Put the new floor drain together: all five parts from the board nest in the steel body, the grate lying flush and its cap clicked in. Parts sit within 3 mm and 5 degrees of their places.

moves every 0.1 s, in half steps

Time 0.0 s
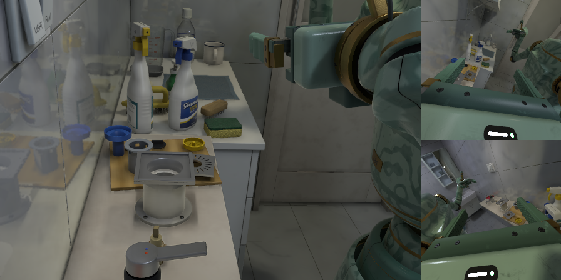C526 R547517494453510412414515548110e589582541 L530524365484513598598489517110e589570309

L500500500500500500460
L497504506497500500460
L490512513490500498460
L480526525483500497460
L467540538473498495460
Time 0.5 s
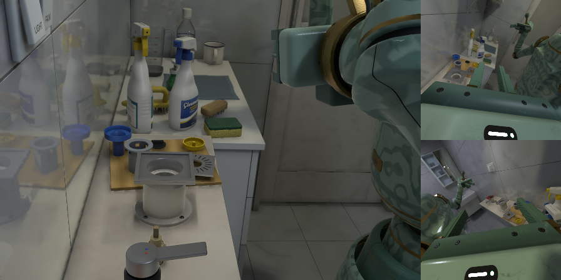C526 R547517494453510412414515548110e589582541 L527528368485522596598489518019e588567308

L460548547468498492470
L457552550463498494500
L457554550463498494500
L455554549463498494500
L454552547463498494500e428456506
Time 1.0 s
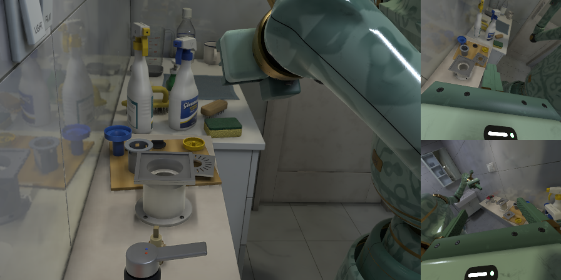C526 R547517494453511412414515548110e589582541 L515542381486552584597489523000e577552302

L454552547463498494500e416478526
L455552549462498492500e409490538
L455552549462498495500
R503498500 L455550549462498495500
L454550547462498495500
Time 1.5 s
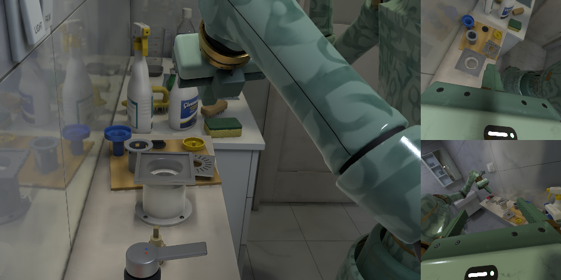C526 R547517494453511412414515548110e589582541 L503556393489578562596491528000e555548312

L455550546462498492500
L455550546463498494500
L455550549462498495500
L457548547462498495500
L455548546460498494500
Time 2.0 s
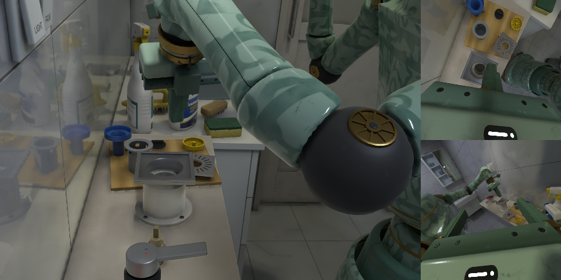C526 R547517494453511412414515548110e589582541 L491569405494594533595495531000e536543330

L455548546460498494500
L457546545462498495500
L458544543465498495500
L465536536472498497500
L476524526479498498500
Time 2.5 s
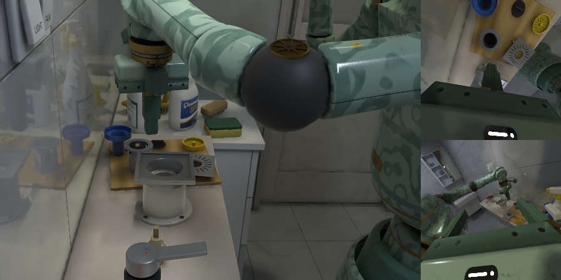C526 R547517495453511412414515548110e589582541 L480580415500600504594499534000e523535354

L486514514487500498500
L494504506
hold
L501498501
hold
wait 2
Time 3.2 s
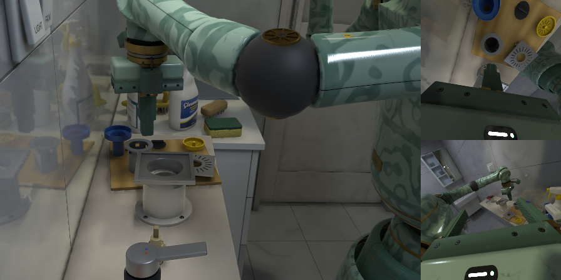C526 R547517494453510412414515548110e589582541 L479581416500600500594500534000e522534359

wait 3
L503498500
hold
hold
L500500500
L496506510
L490512521
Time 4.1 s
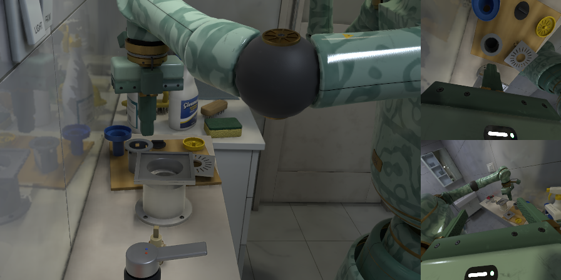C526 R547517494453510412414515548110e589582541 L479581417500600500594499534000e522534360

L483518534
L480522539
L484526532
L490528518
L497528506
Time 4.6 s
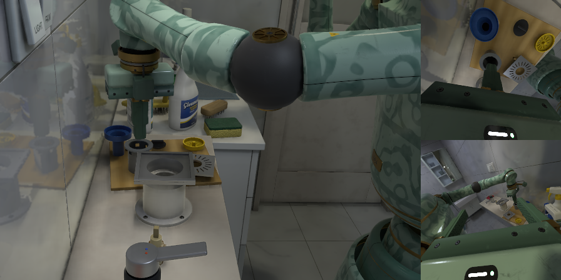C526 R547517495453510412414515548110e589582541 L474588425501600500594499534000e521537370

L501526501
L501522499
L501520499501500501516
L500514500
L500506500
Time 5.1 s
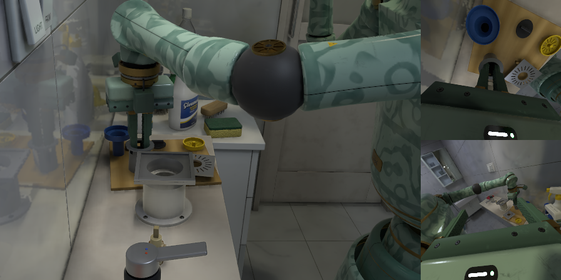C526 R548517494453510412414515548110e589582541 L474593425500600501594500534011e522540370

L500508500
hold
hold
L501504499
L501490499
L501474499499498501500
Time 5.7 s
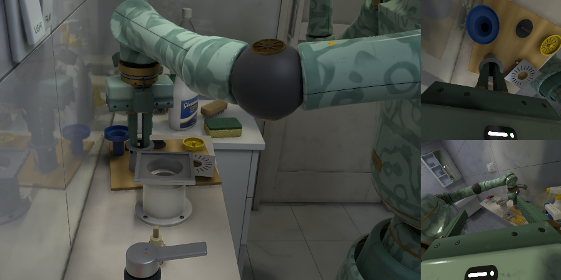C526 R547517494453510412414515548110e589582541 L474592425500600500594500534011e522539370

L501448496499488501500
L503434492500478500500
L507422485500470500500
L513424476500466500500
L522438459500464500500
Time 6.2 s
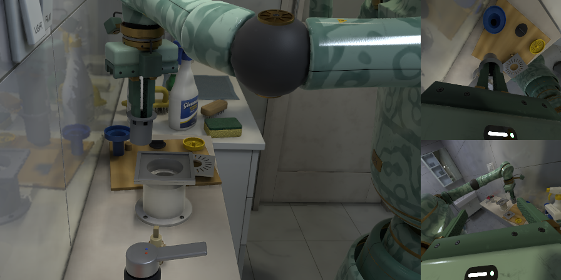C526 R547517495453510412414515548110e589582541 L477575421499600500584500555011e521530366

L531458442500464500500
L536478428500464497500
L539496426500464497500
L538504427499466499500
L536504431500468500500
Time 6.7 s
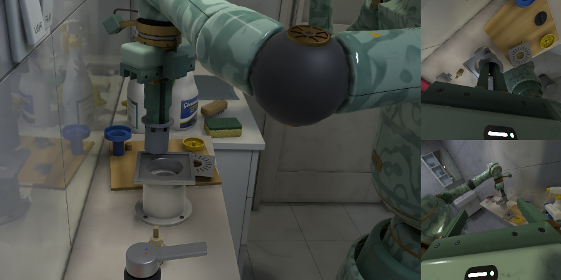C526 R547517494453510412414515548110e589582541 L486571403499600500562500578011e525530347

L529502447500476500500
L520502464499482499500
L510502482
hold
hold
hold
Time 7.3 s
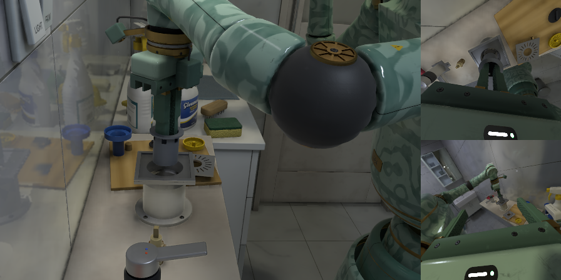C526 R547517494453510412414515548110e589582541 L489572397500600500554500584011e528532338

hold
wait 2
L500510500
L501524499
L501538499
L500546500503500500500
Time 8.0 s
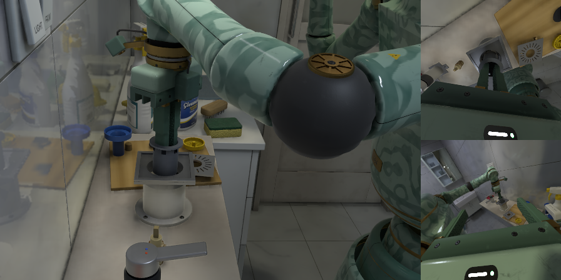C526 R547517494453510412414515548110e589582541 L489577397500600499554500584011e529535338

L501552501
L501554499
L501552499
L500546500e508534503
L501534501
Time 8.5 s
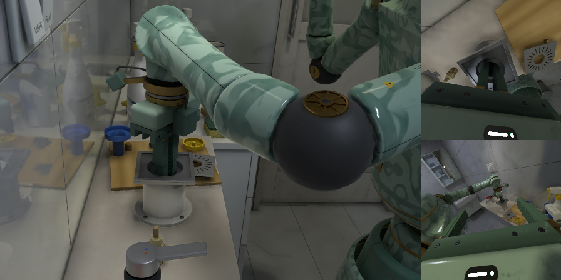C526 R547517494453510412414515548110e589582541 L489591396500600500554500584011e531543338

L503522500
L503510500
R500500500 L503508500
hold
hold
L503504500499500501495
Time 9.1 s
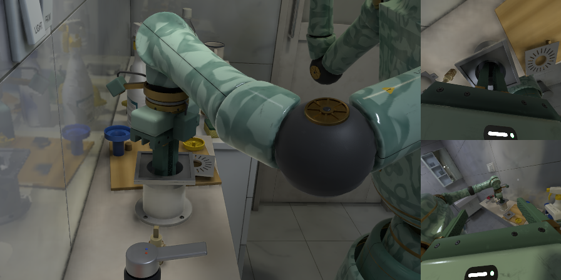C526 R547517494453510412414515548110e589582541 L489592396500600501554499584011e531545338

L503498500499500501495
L503484500
L500462500500500500495
L497440503
L493432510500498503540
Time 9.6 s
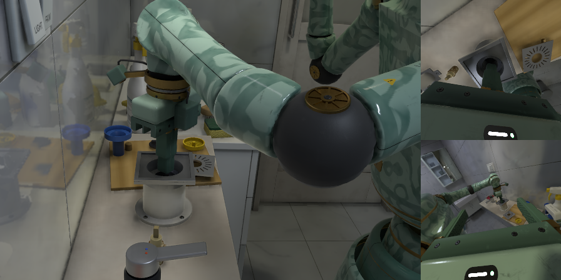C526 R547517494453510412414515548110e589582541 L489585397500600501554500584000e530541338

L480450536504492513540
L465480562510484521540e484494535
L456498576511480526526e482498542
L455500580511480528500e482494542
L455500580512480530500e484492544
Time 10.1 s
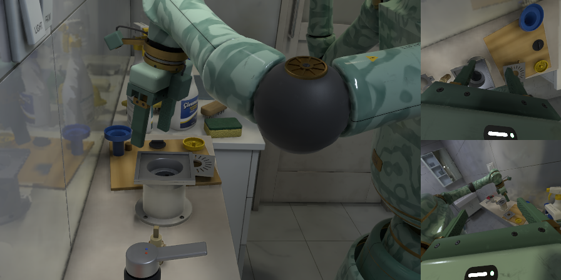C526 R547517494453511412414515548110e589582541 L480579411482598505542503591066e526537347

L455500580514480531500e485490545
L456502579515480530500e487490549
L456506579514480528500e486492552
L458512574514482528500e488492556
L462516567511484528500e491494554
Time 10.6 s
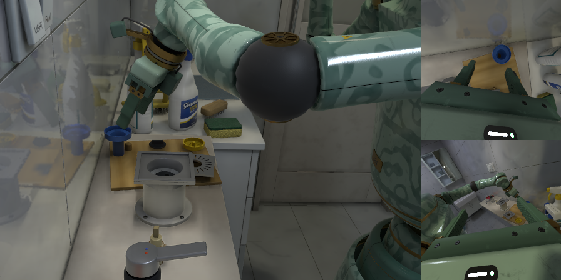C526 R547517494453511412414515548110e589582541 L469580429459591509526502596066e522535360

L471516550508486523500e495494544
L483516534507490516500e497494531
L490508515e497490514
Le499490504
L500500500
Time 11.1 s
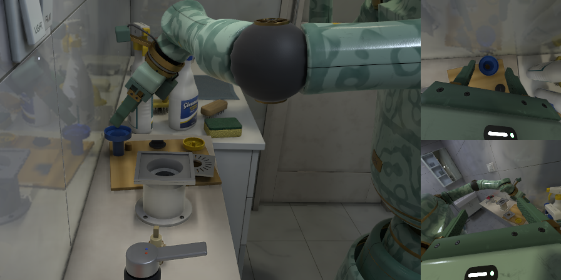C526 R547517494453510412414515548110e589582541 L463584439445583510517500598066e521532367

Le500488500
L503502500
hold
hold
hold
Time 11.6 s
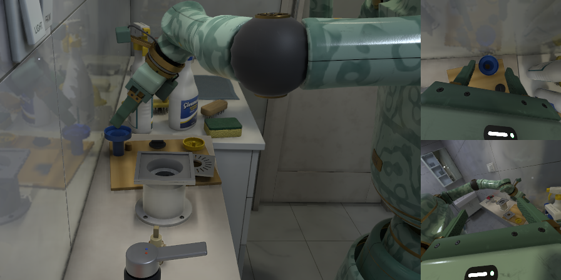C526 R547517494453510412414515548110e589582541 L463584439445583510518500598066e521531367

L493508498
L487516498
L486524500e500506508
L487524498e500498508
L490522498e500500506
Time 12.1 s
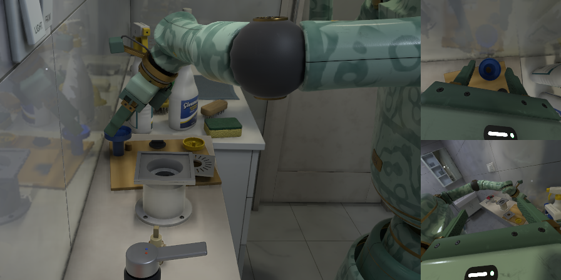C526 R547517494453510412414515548110e589582541 L460589439445583510518500598066e521532369

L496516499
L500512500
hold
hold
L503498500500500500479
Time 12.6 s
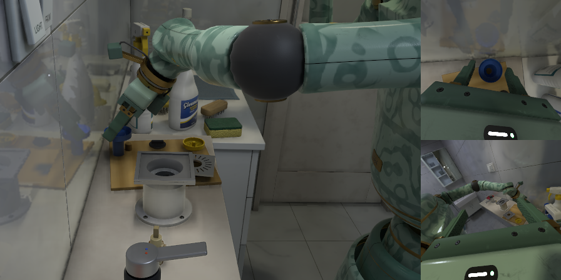C526 R547517494453510412414515548110e589582541 L459591438445583510518500598066e521533369

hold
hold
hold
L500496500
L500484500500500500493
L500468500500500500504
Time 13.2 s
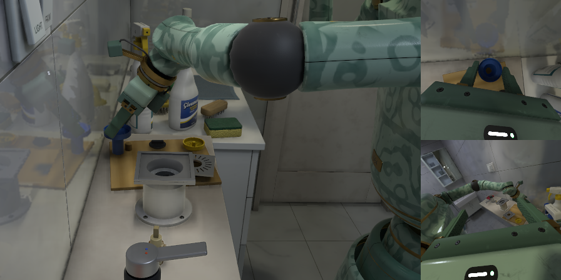C526 R547517494453510412414515548110e589582541 L460589438445583510518500598051e521533369

L500460500
L501460499
L501462499500502500500
L500464500
L499464499500502500500
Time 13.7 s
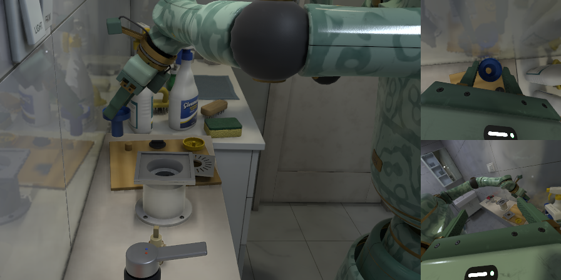C526 R547517494453510412414515548110e589582541 L460580439445583511519500598051e521527368

L500464500
L501464499500502500500
L500462500
L500464500500502500500
L500464500
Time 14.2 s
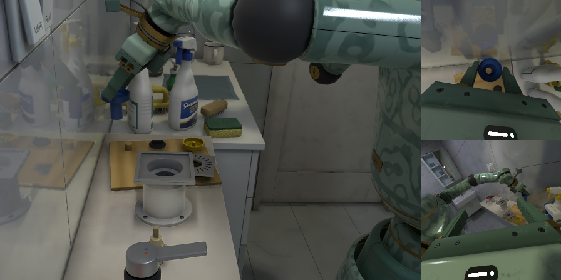C526 R547517494453510412414515548110e589582541 L460570439445583512520500598051e521522367

L500462500500502500500
L503464497500502500500
L509470489500502500500
L517480475
L533492451500504500500
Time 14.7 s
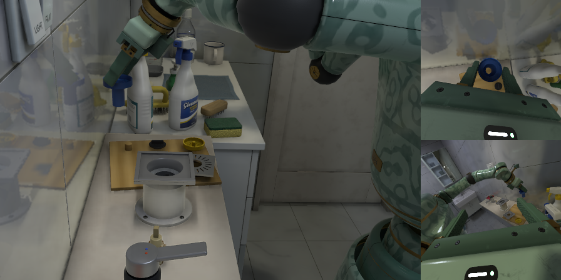C526 R547517495453510412414515548110e589582541 L462563435445583513522500598051e521517364

L548502429500506500500
L556510415500506500500
L561514410499506499500
L562514409499506499500
L562514409499506499500
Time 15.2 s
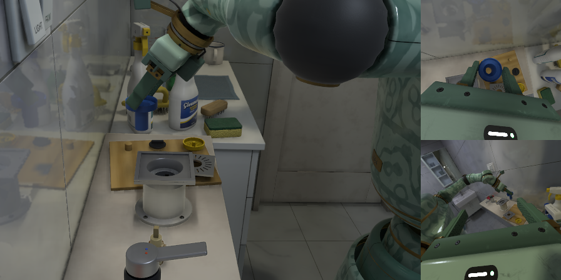C526 R547517495453510412414515548110e589582541 L475565416445582515527500596051e528517339

L561514410500504497500
L556516417500504497500
L543516438
L529518458
L513512479
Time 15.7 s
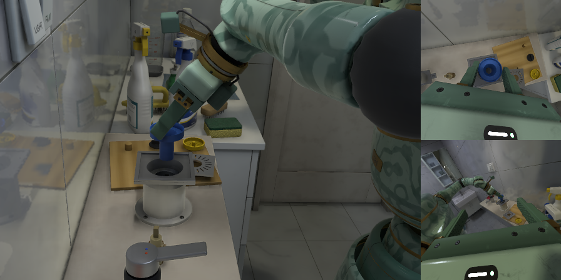C526 R547517494453510412414515548110e589582541 L488570397447583517530500595051e539520321

L506506492
hold
hold
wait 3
L497510497
L496522493
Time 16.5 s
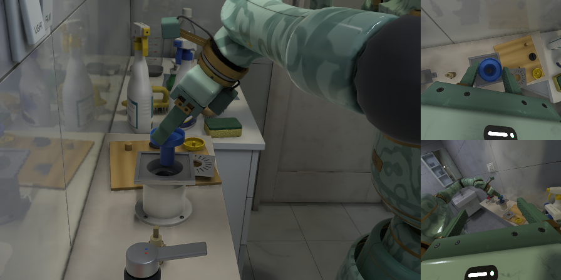C526 R547517494453510412414515548110e589582541 L488572397447583517530500595051e540521320

L496536493
L500542497e500516500
L501546499e500518500
L503544500e500520500
L503534500
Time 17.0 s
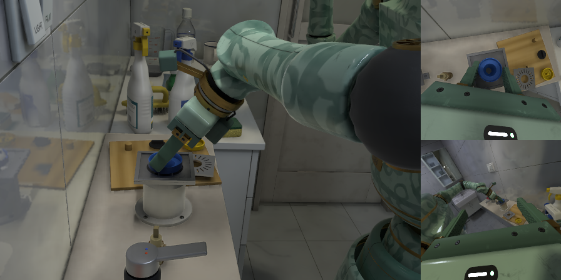C526 R547517494453510412414515548110e589582541 L487583396447583516530500595051e540526320

L501522501
hold
hold
L501504499501502499500
hold
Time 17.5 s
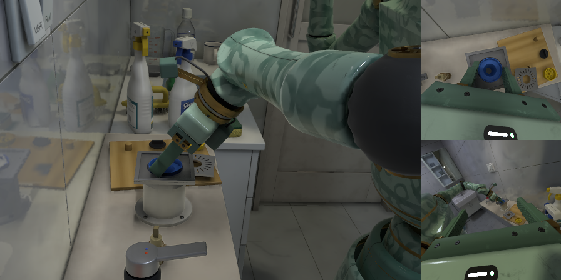C526 R548517495453510412414515548110e589582541 L487584396446583517530500595051e540527320

hold
L500502500501498499510
L500496500501498499507
L500482500
L503466506500502500500
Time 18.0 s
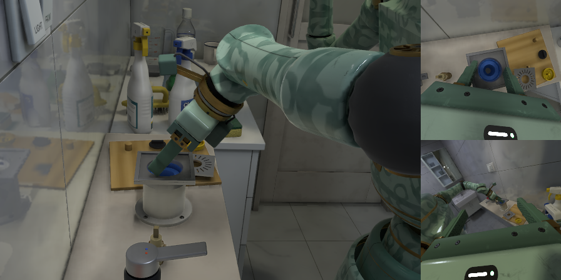C526 R547517494453510412414515548110e589582541 L487582396447583517530500595058e540527320

L514468540499504499500
L524480577497506497460
L530492602499506496460e442488581
L532498608500506497486
L532502608499506496500
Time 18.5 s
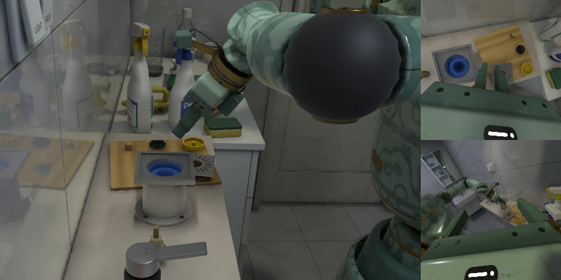C526 R547517494453511412414515548110e589582541 L493579418449584518534500594014e530524334

L534502609499508496500
L534510609499508496500
L532524602500508497500
L528546590500506497500
L524564574500506497500
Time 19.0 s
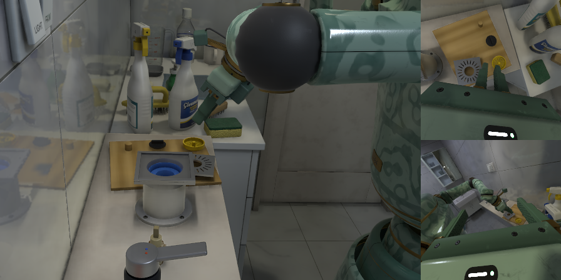C526 R547517494453511412414515548110e589582541 L500584442453586520540500592014e521527360

L518562550500506497500
L511546528
L504524510
hold
hold
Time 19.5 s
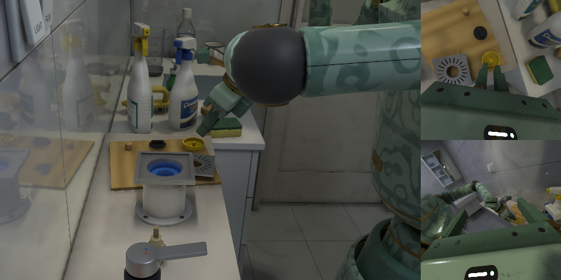C526 R547517494453510412414515548110e589582541 L502594449455587521542500591014e521534368

L500500500
hold
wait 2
L491506503
L482514507
L476522512
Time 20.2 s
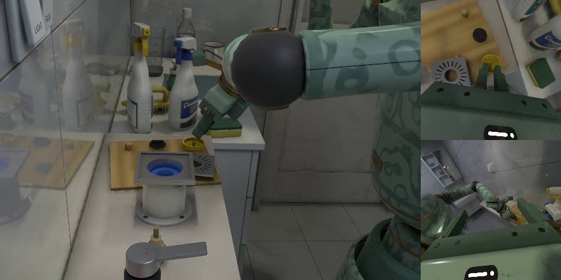C526 R547517494453510412414515548110e589582541 L499596451455587521542500591014e521535368

L477524511e501510513
L484522507e500504511
L493518504e500498508
L499512501e500494506
L500504500e500490503
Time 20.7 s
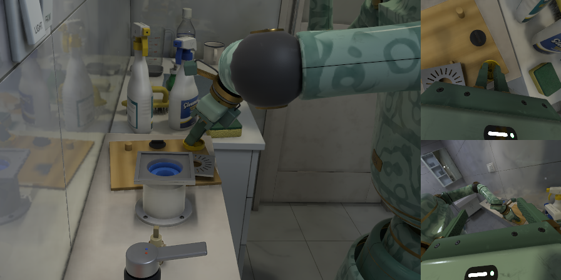C526 R547517494453510412414515548110e589582541 L496601452455587521542500591014e521536371

hold
hold
hold
L501500499500500500486
hold
hold
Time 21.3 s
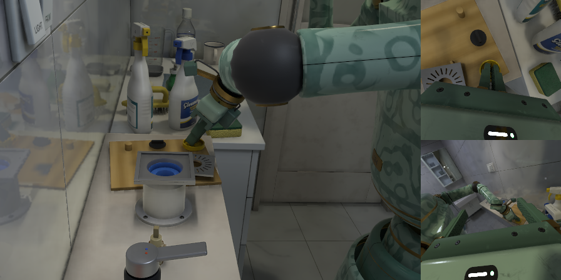C526 R547517494453510412414515548110e589582541 L496601452455587521542500591005e521535371

hold
L500490500
L500474500
L499450496
L499428490500498500500
L495412477500494500500
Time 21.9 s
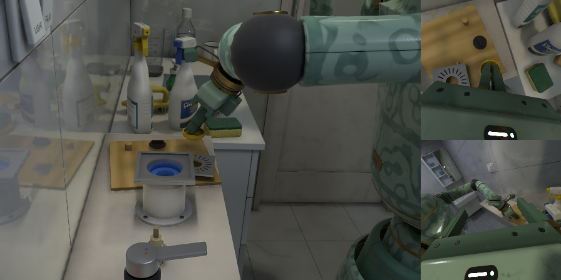C526 R547517494453510412414515548110e589582541 L496592451455587521542500591005e521530369

L492410460499494499500
L487428438499494499500
L483458413500494500500
L482484395499494501500
L482496389499494501500
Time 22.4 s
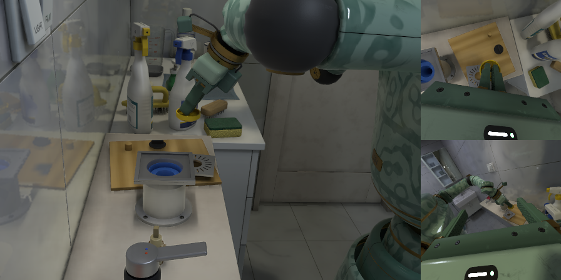C526 R547517494453510412414515548110e589582541 L493577433454587519537500593005e523520352

L482500392499492499500
L482500392499492499500e538496410
L482502392500494500500e545496412
L482502395500494500500
L486508414
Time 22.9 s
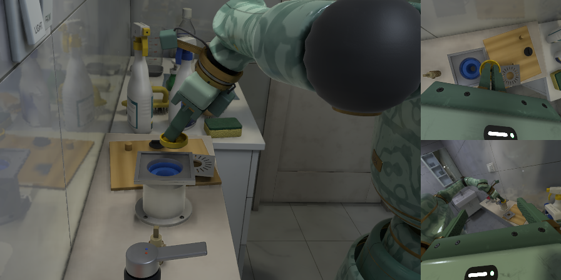C526 R547517494453510412414515548110e589582541 L489578405453587516531499595005e534520328

L488514439
L493514467499498501500
L499508487
hold
hold
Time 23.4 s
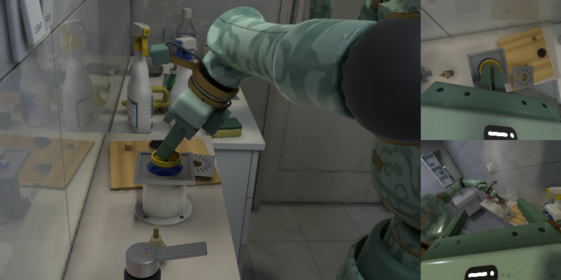C526 R547517494453510412414515548110e589582541 L487580396453587515530500595005e539522322

hold
hold
hold
L500500500
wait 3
L500506500
L499516499
L499522499
L500522500
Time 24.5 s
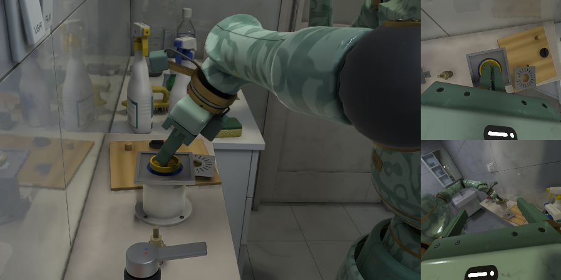C526 R547517494453510412414515548110e589582541 L487583396453587515530500595005e538523322

L500520500
L500514500
L501508499
hold
hold
hold
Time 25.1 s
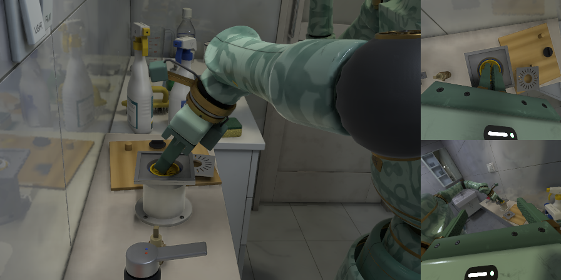C526 R547517494453510412414515548110e589582541 L487586396452587515530500595005e538525322

L500500500501500499510
L500500500501500499509
L500498500500500500500
hold
L503488500
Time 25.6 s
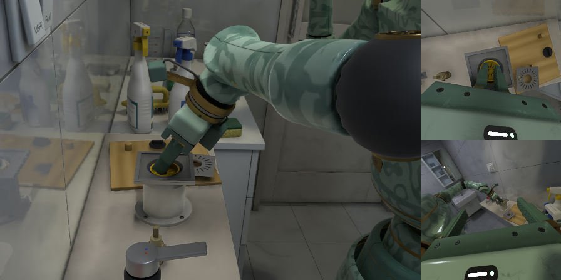C526 R547517494453510412414515548110e589582541 L486586396453587515530500595014e538525322

L501474499
L508464517500496500500
L520464550499490499500
L533476580499482496540e451476570
L540488593499478496540e443478597
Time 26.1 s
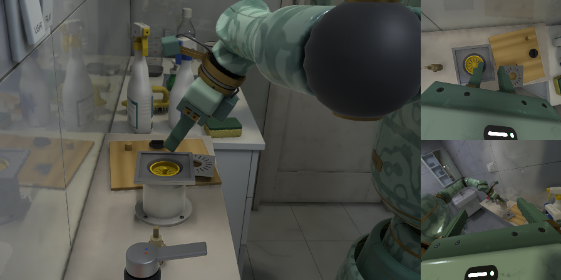C526 R547517494453510412414515548110e589582541 L491579408453588511521500598047e533521330

L544496597499476496540
L544500600499476496533
L536522583499480496500
L523560550500490497500
L511576520501496499500
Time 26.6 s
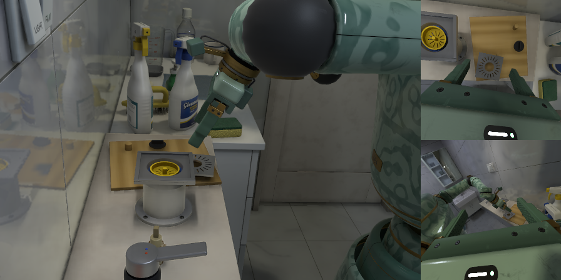C526 R547517495453510412414515548110e589582541 L499587427455589502505500600087e522522355

L504564504
L501538499
L501516499
hold
hold
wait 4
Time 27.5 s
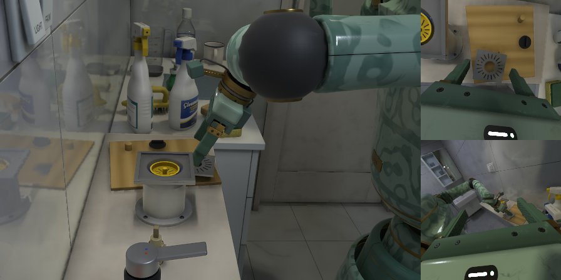C526 R547517494453510412414515548110e589582541 L499594427455589503505500600087e522528356

L496510499500498500500e500500503
L492518500e498498507
L492522500500498500500e498498510
L494520500500498500500e498500510
L497518500
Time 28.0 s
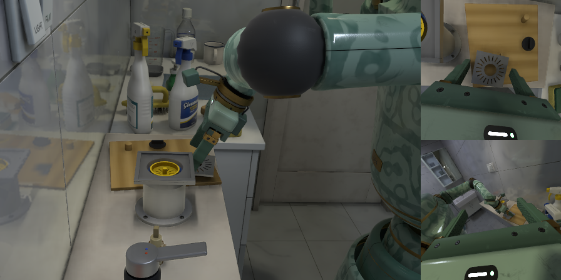C526 R547517494453510412414515548110e589582541 L497598427454589502503500600087e522528358

L500516500
L500510500
hold
hold
L500498500500500500460
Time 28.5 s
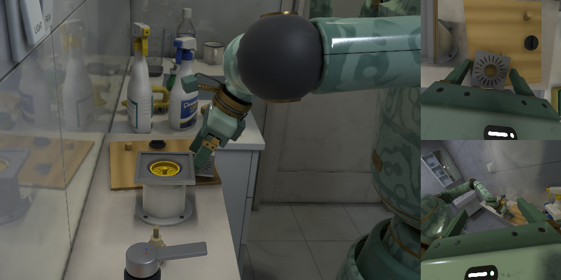C526 R547517494453510412414515548110e589582541 L497600427454589502503500600087e522529358

L500498500500500500460
L500500500500500500460
L501500499500500500490
L501496499500500500490
L501482499500500500490
L500460500
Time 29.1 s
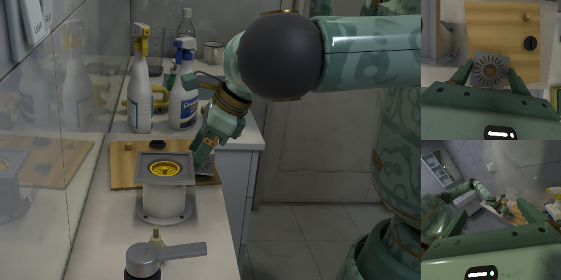C526 R547517494453510412414515548110e589582541 L497598427455589502503500600076e522529358

L500432500500496500500
L499414496499492501500
L490410476499490501500
L482422450500490500500
L472456422500490500500
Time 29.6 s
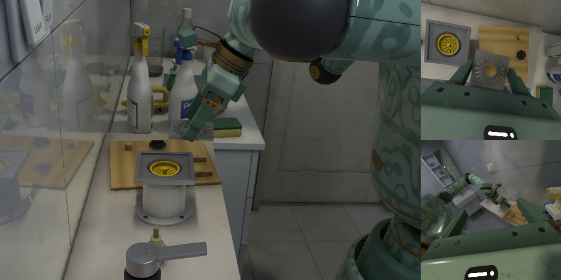C526 R547517495453510412414515548110e589582541 L495578420454589499496499600076e523517352

L463486402500490500500
L462504398500490500500
L465508400500490500500
L476514426
L484518452
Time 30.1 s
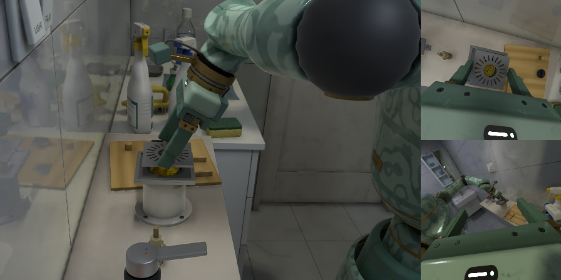C526 R547517494453510412414515548110e589582541 L487580398455589496490499599076e531518333

L493512479
hold
L500498500
Le499492504
hold
hold
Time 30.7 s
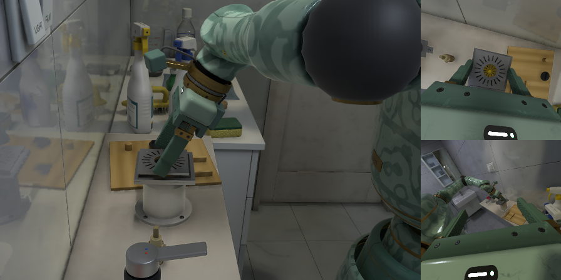C526 R547517494453510412414515548110e589582541 L486582395455589496490500599076e532518331

L503498500
hold
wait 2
L503504500
L504510501
L504508501
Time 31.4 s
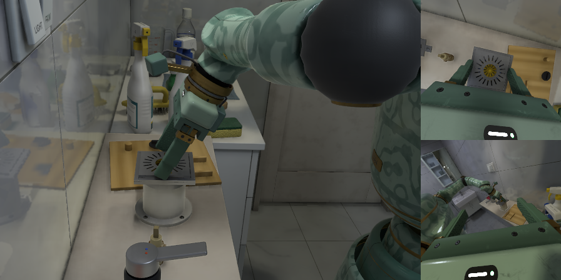C526 R547517494453510412414515548110e589582541 L486583396455589496489500599076e532519331

L504502501
hold
hold
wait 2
L500500500500498500500
hold
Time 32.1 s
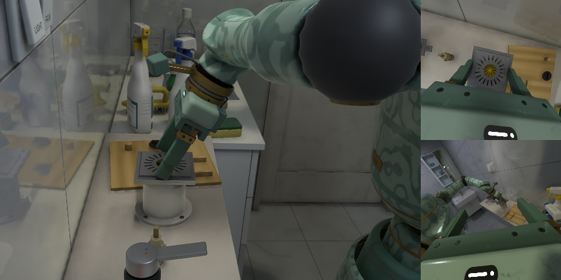C526 R547517494453510412414515548110e589582541 L487583396455589494489501599076e532519332

hold
L500500500503500500510
L501496501503500500507
L501482501500500500500
L500470511
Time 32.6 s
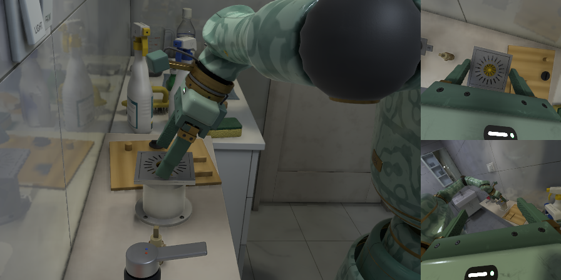C526 R547517494453510412414515548110e589582541 L487581396455589495489500599086e532518332

L499472545500502503500
L500486581500502503460
L498496602499502504460
L498500610500500506461
L500502612
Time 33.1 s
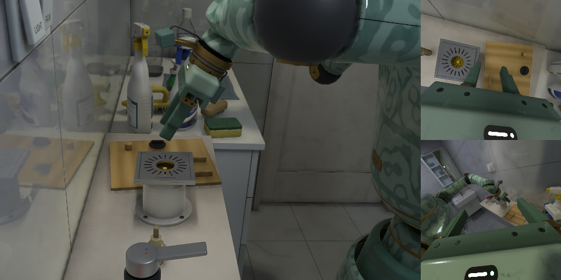C526 R547517494453511412414515548110e589582541 L486579419452588495490500599043e524516349

L500504612501502504500
L500512609500502506500
L500526603500502506500
L501548591500502506500e499522596
L500562569501502504500e504522579
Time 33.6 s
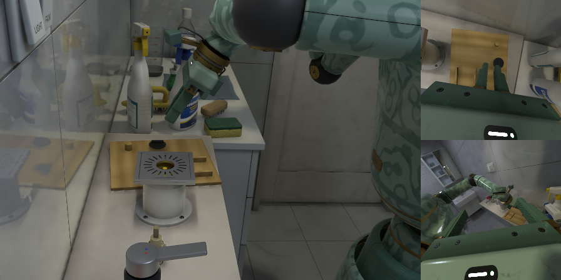C526 R547517494453511412414515548110e589582541 L485586445449586495491501600014e521520376

L501560547501502504500e505526554
L501544527e505518534
L501526510e503504517
L500506503e501492507
hold
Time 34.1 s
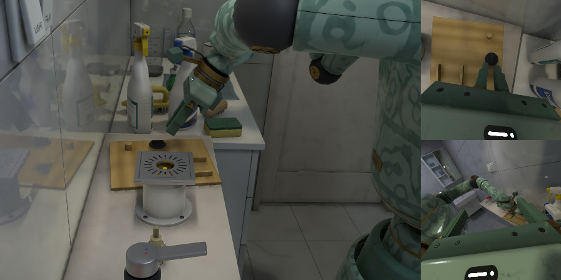C526 R547517494453510412414515548110e589582541 L485594450447585495491500600014e522523385

hold
hold
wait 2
L487506498
L476514498
L469520497
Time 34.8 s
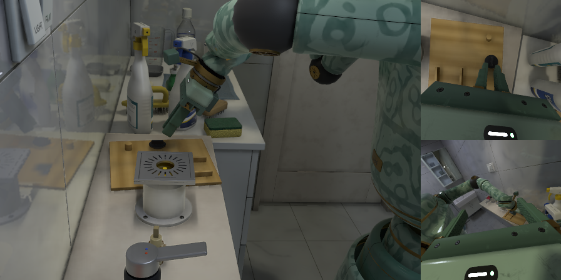C526 R547517494453510412414515548110e589582541 L483596449447585495491500600014e522524386

L467522498
L477522500
L489518500
L497510500
L500504500
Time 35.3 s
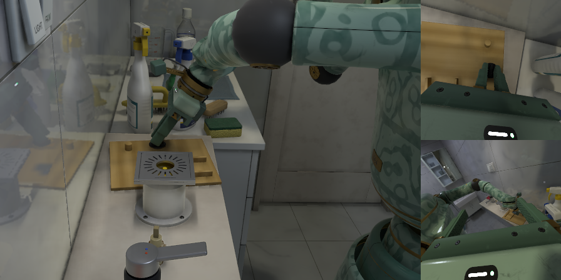C526 R547517494453510412414515548110e589582541 L478601449447585495491500600014e522529386

hold
hold
L501498499501500501485
hold
hold
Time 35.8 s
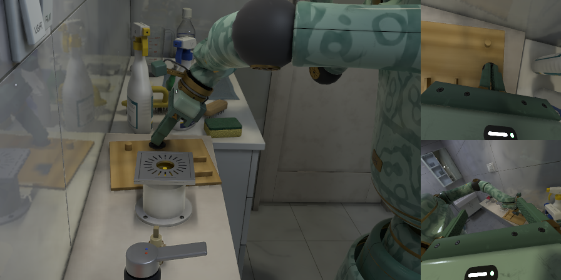C526 R547517494453510412414515548110e589582541 L478601449447585496491500600004e522529386

hold
L501496501
L500482500
L501464499
L502440493500502500500
L502420487499504501500
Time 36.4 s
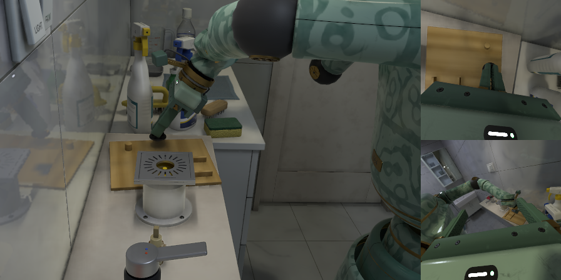C526 R547517494453510412414515548110e589582541 L478596449447585496492499600004e521524384

L503412472499506499500
L508416453499506499500
L512440427500506500500
L514470405500506500500
L517492394499504499500
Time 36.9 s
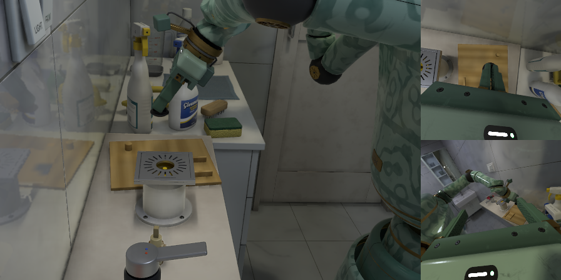C526 R547517495453510412414515548110e589582541 L480577435446584499498499600004e522512367

L517498391499506499500
L520500391500506500500
L519502390500506500500e536492390
L517504394499506499500
L516506404499504499500
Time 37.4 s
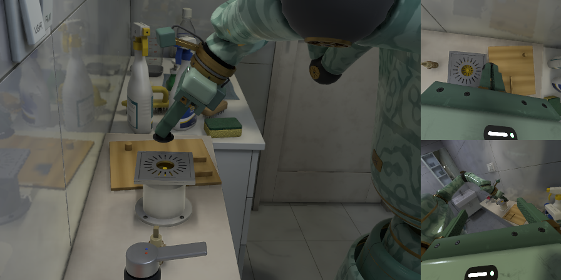C526 R547517494453510412414515548110e589582541 L485577407446584502503500600004e529510339

L514510428500502500500
L509516452
L506512477
L502504493
hold
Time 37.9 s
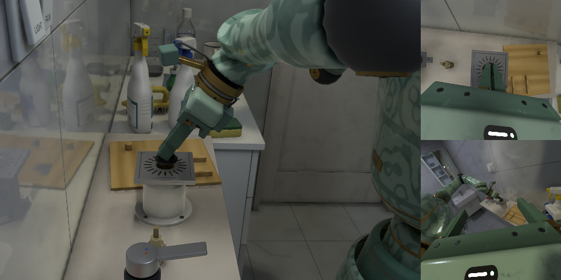C526 R547517494453510412414515548110e589582541 L487580396446584503504500600004e535512328

L500500500
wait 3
L500506500
L499512501
L499516501
L500514500
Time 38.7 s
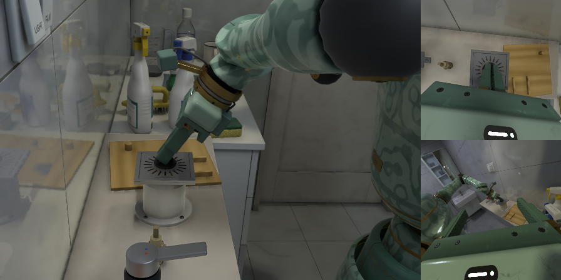C526 R547517494453510412414515548110e589582541 L487582396446584503505500600004e534513329

L499516499
L499524499
L499532499500500497500
L499540499
L497544497
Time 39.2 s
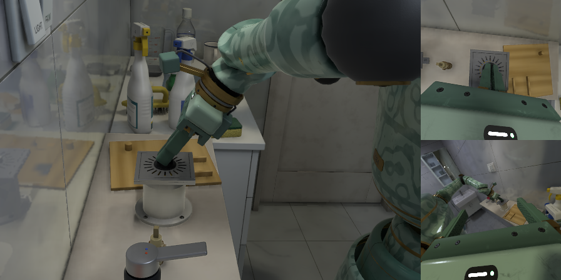C526 R548517494453510412414515548110e589582541 L487582396445583503505500600004e534514329

L497546497
L497548497
hold
R492502500 L494504500500500500500
hold
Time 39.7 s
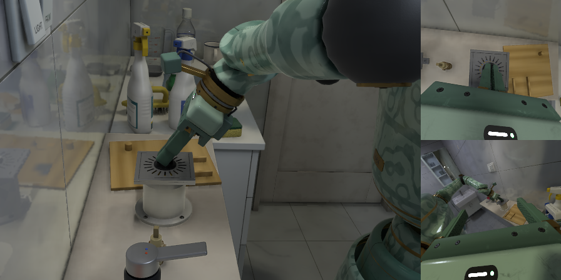C526 R548517495453510412414515548110e589583541 L487582396444583503505500600004e534514329

hold
hold
hold
L494504500
L496502499
L499502499
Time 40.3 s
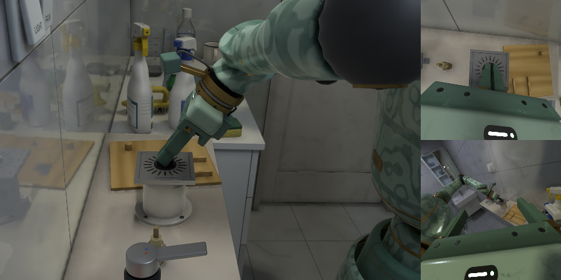C526 R548517495453510412414515548110e589582541 L487582396444583503505500600004e534514329

L500500500
hold
L500498500
L500496500
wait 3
L500498500
L500500500500500500520
hold
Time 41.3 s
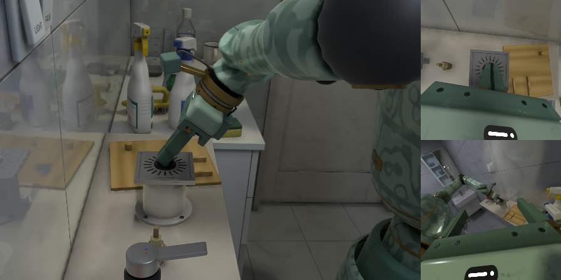C526 R547517495453510412414515548110e589582541 L486582396444583503505500600019e534514329

hold
L501502499
L501500499
L501486499
L507470499
L524450499
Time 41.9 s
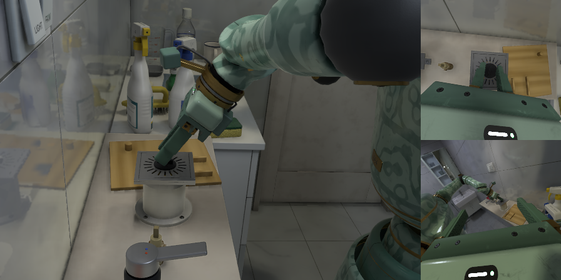C526 R547517494453510412414515548110e589582541 L486581396444583503505500600024e535513328

L544436496500500500540
L557430495500500500540e524452482
L557436495499500499540
L547450496499500499520
L534466498
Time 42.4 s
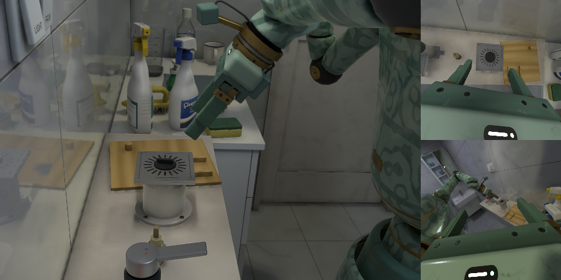C526 R547517495453510412414515548110e589582541 L499564395444583503505500600080e540503324

L517484497
L506494500
hold
hold
hold
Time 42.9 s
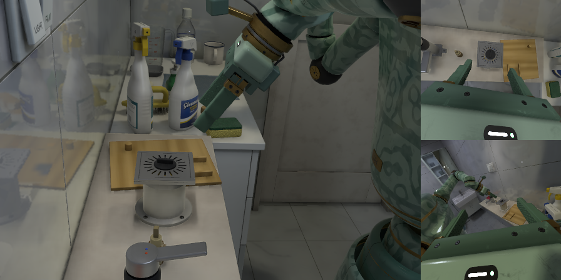C526 R547517495453510412414515548110e589582541 L501562395444583503505500600080e541502324

hold
hold
hold
hold
hold
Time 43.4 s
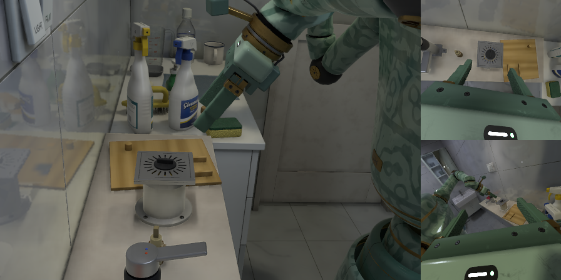C526 R547517495453510412414515548110e589582541 L501562395445583503505500600080e541502324

hold
hold
hold
hold
hold
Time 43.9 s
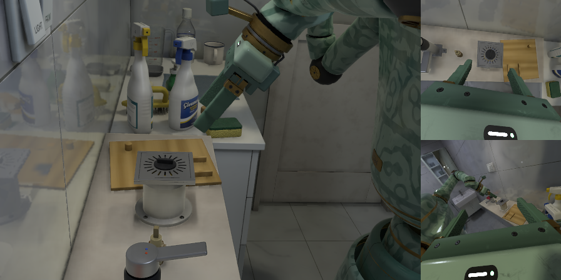C526 R547517495453510412414515548110e589582541 L501562395445583503505500600080e541502324

done
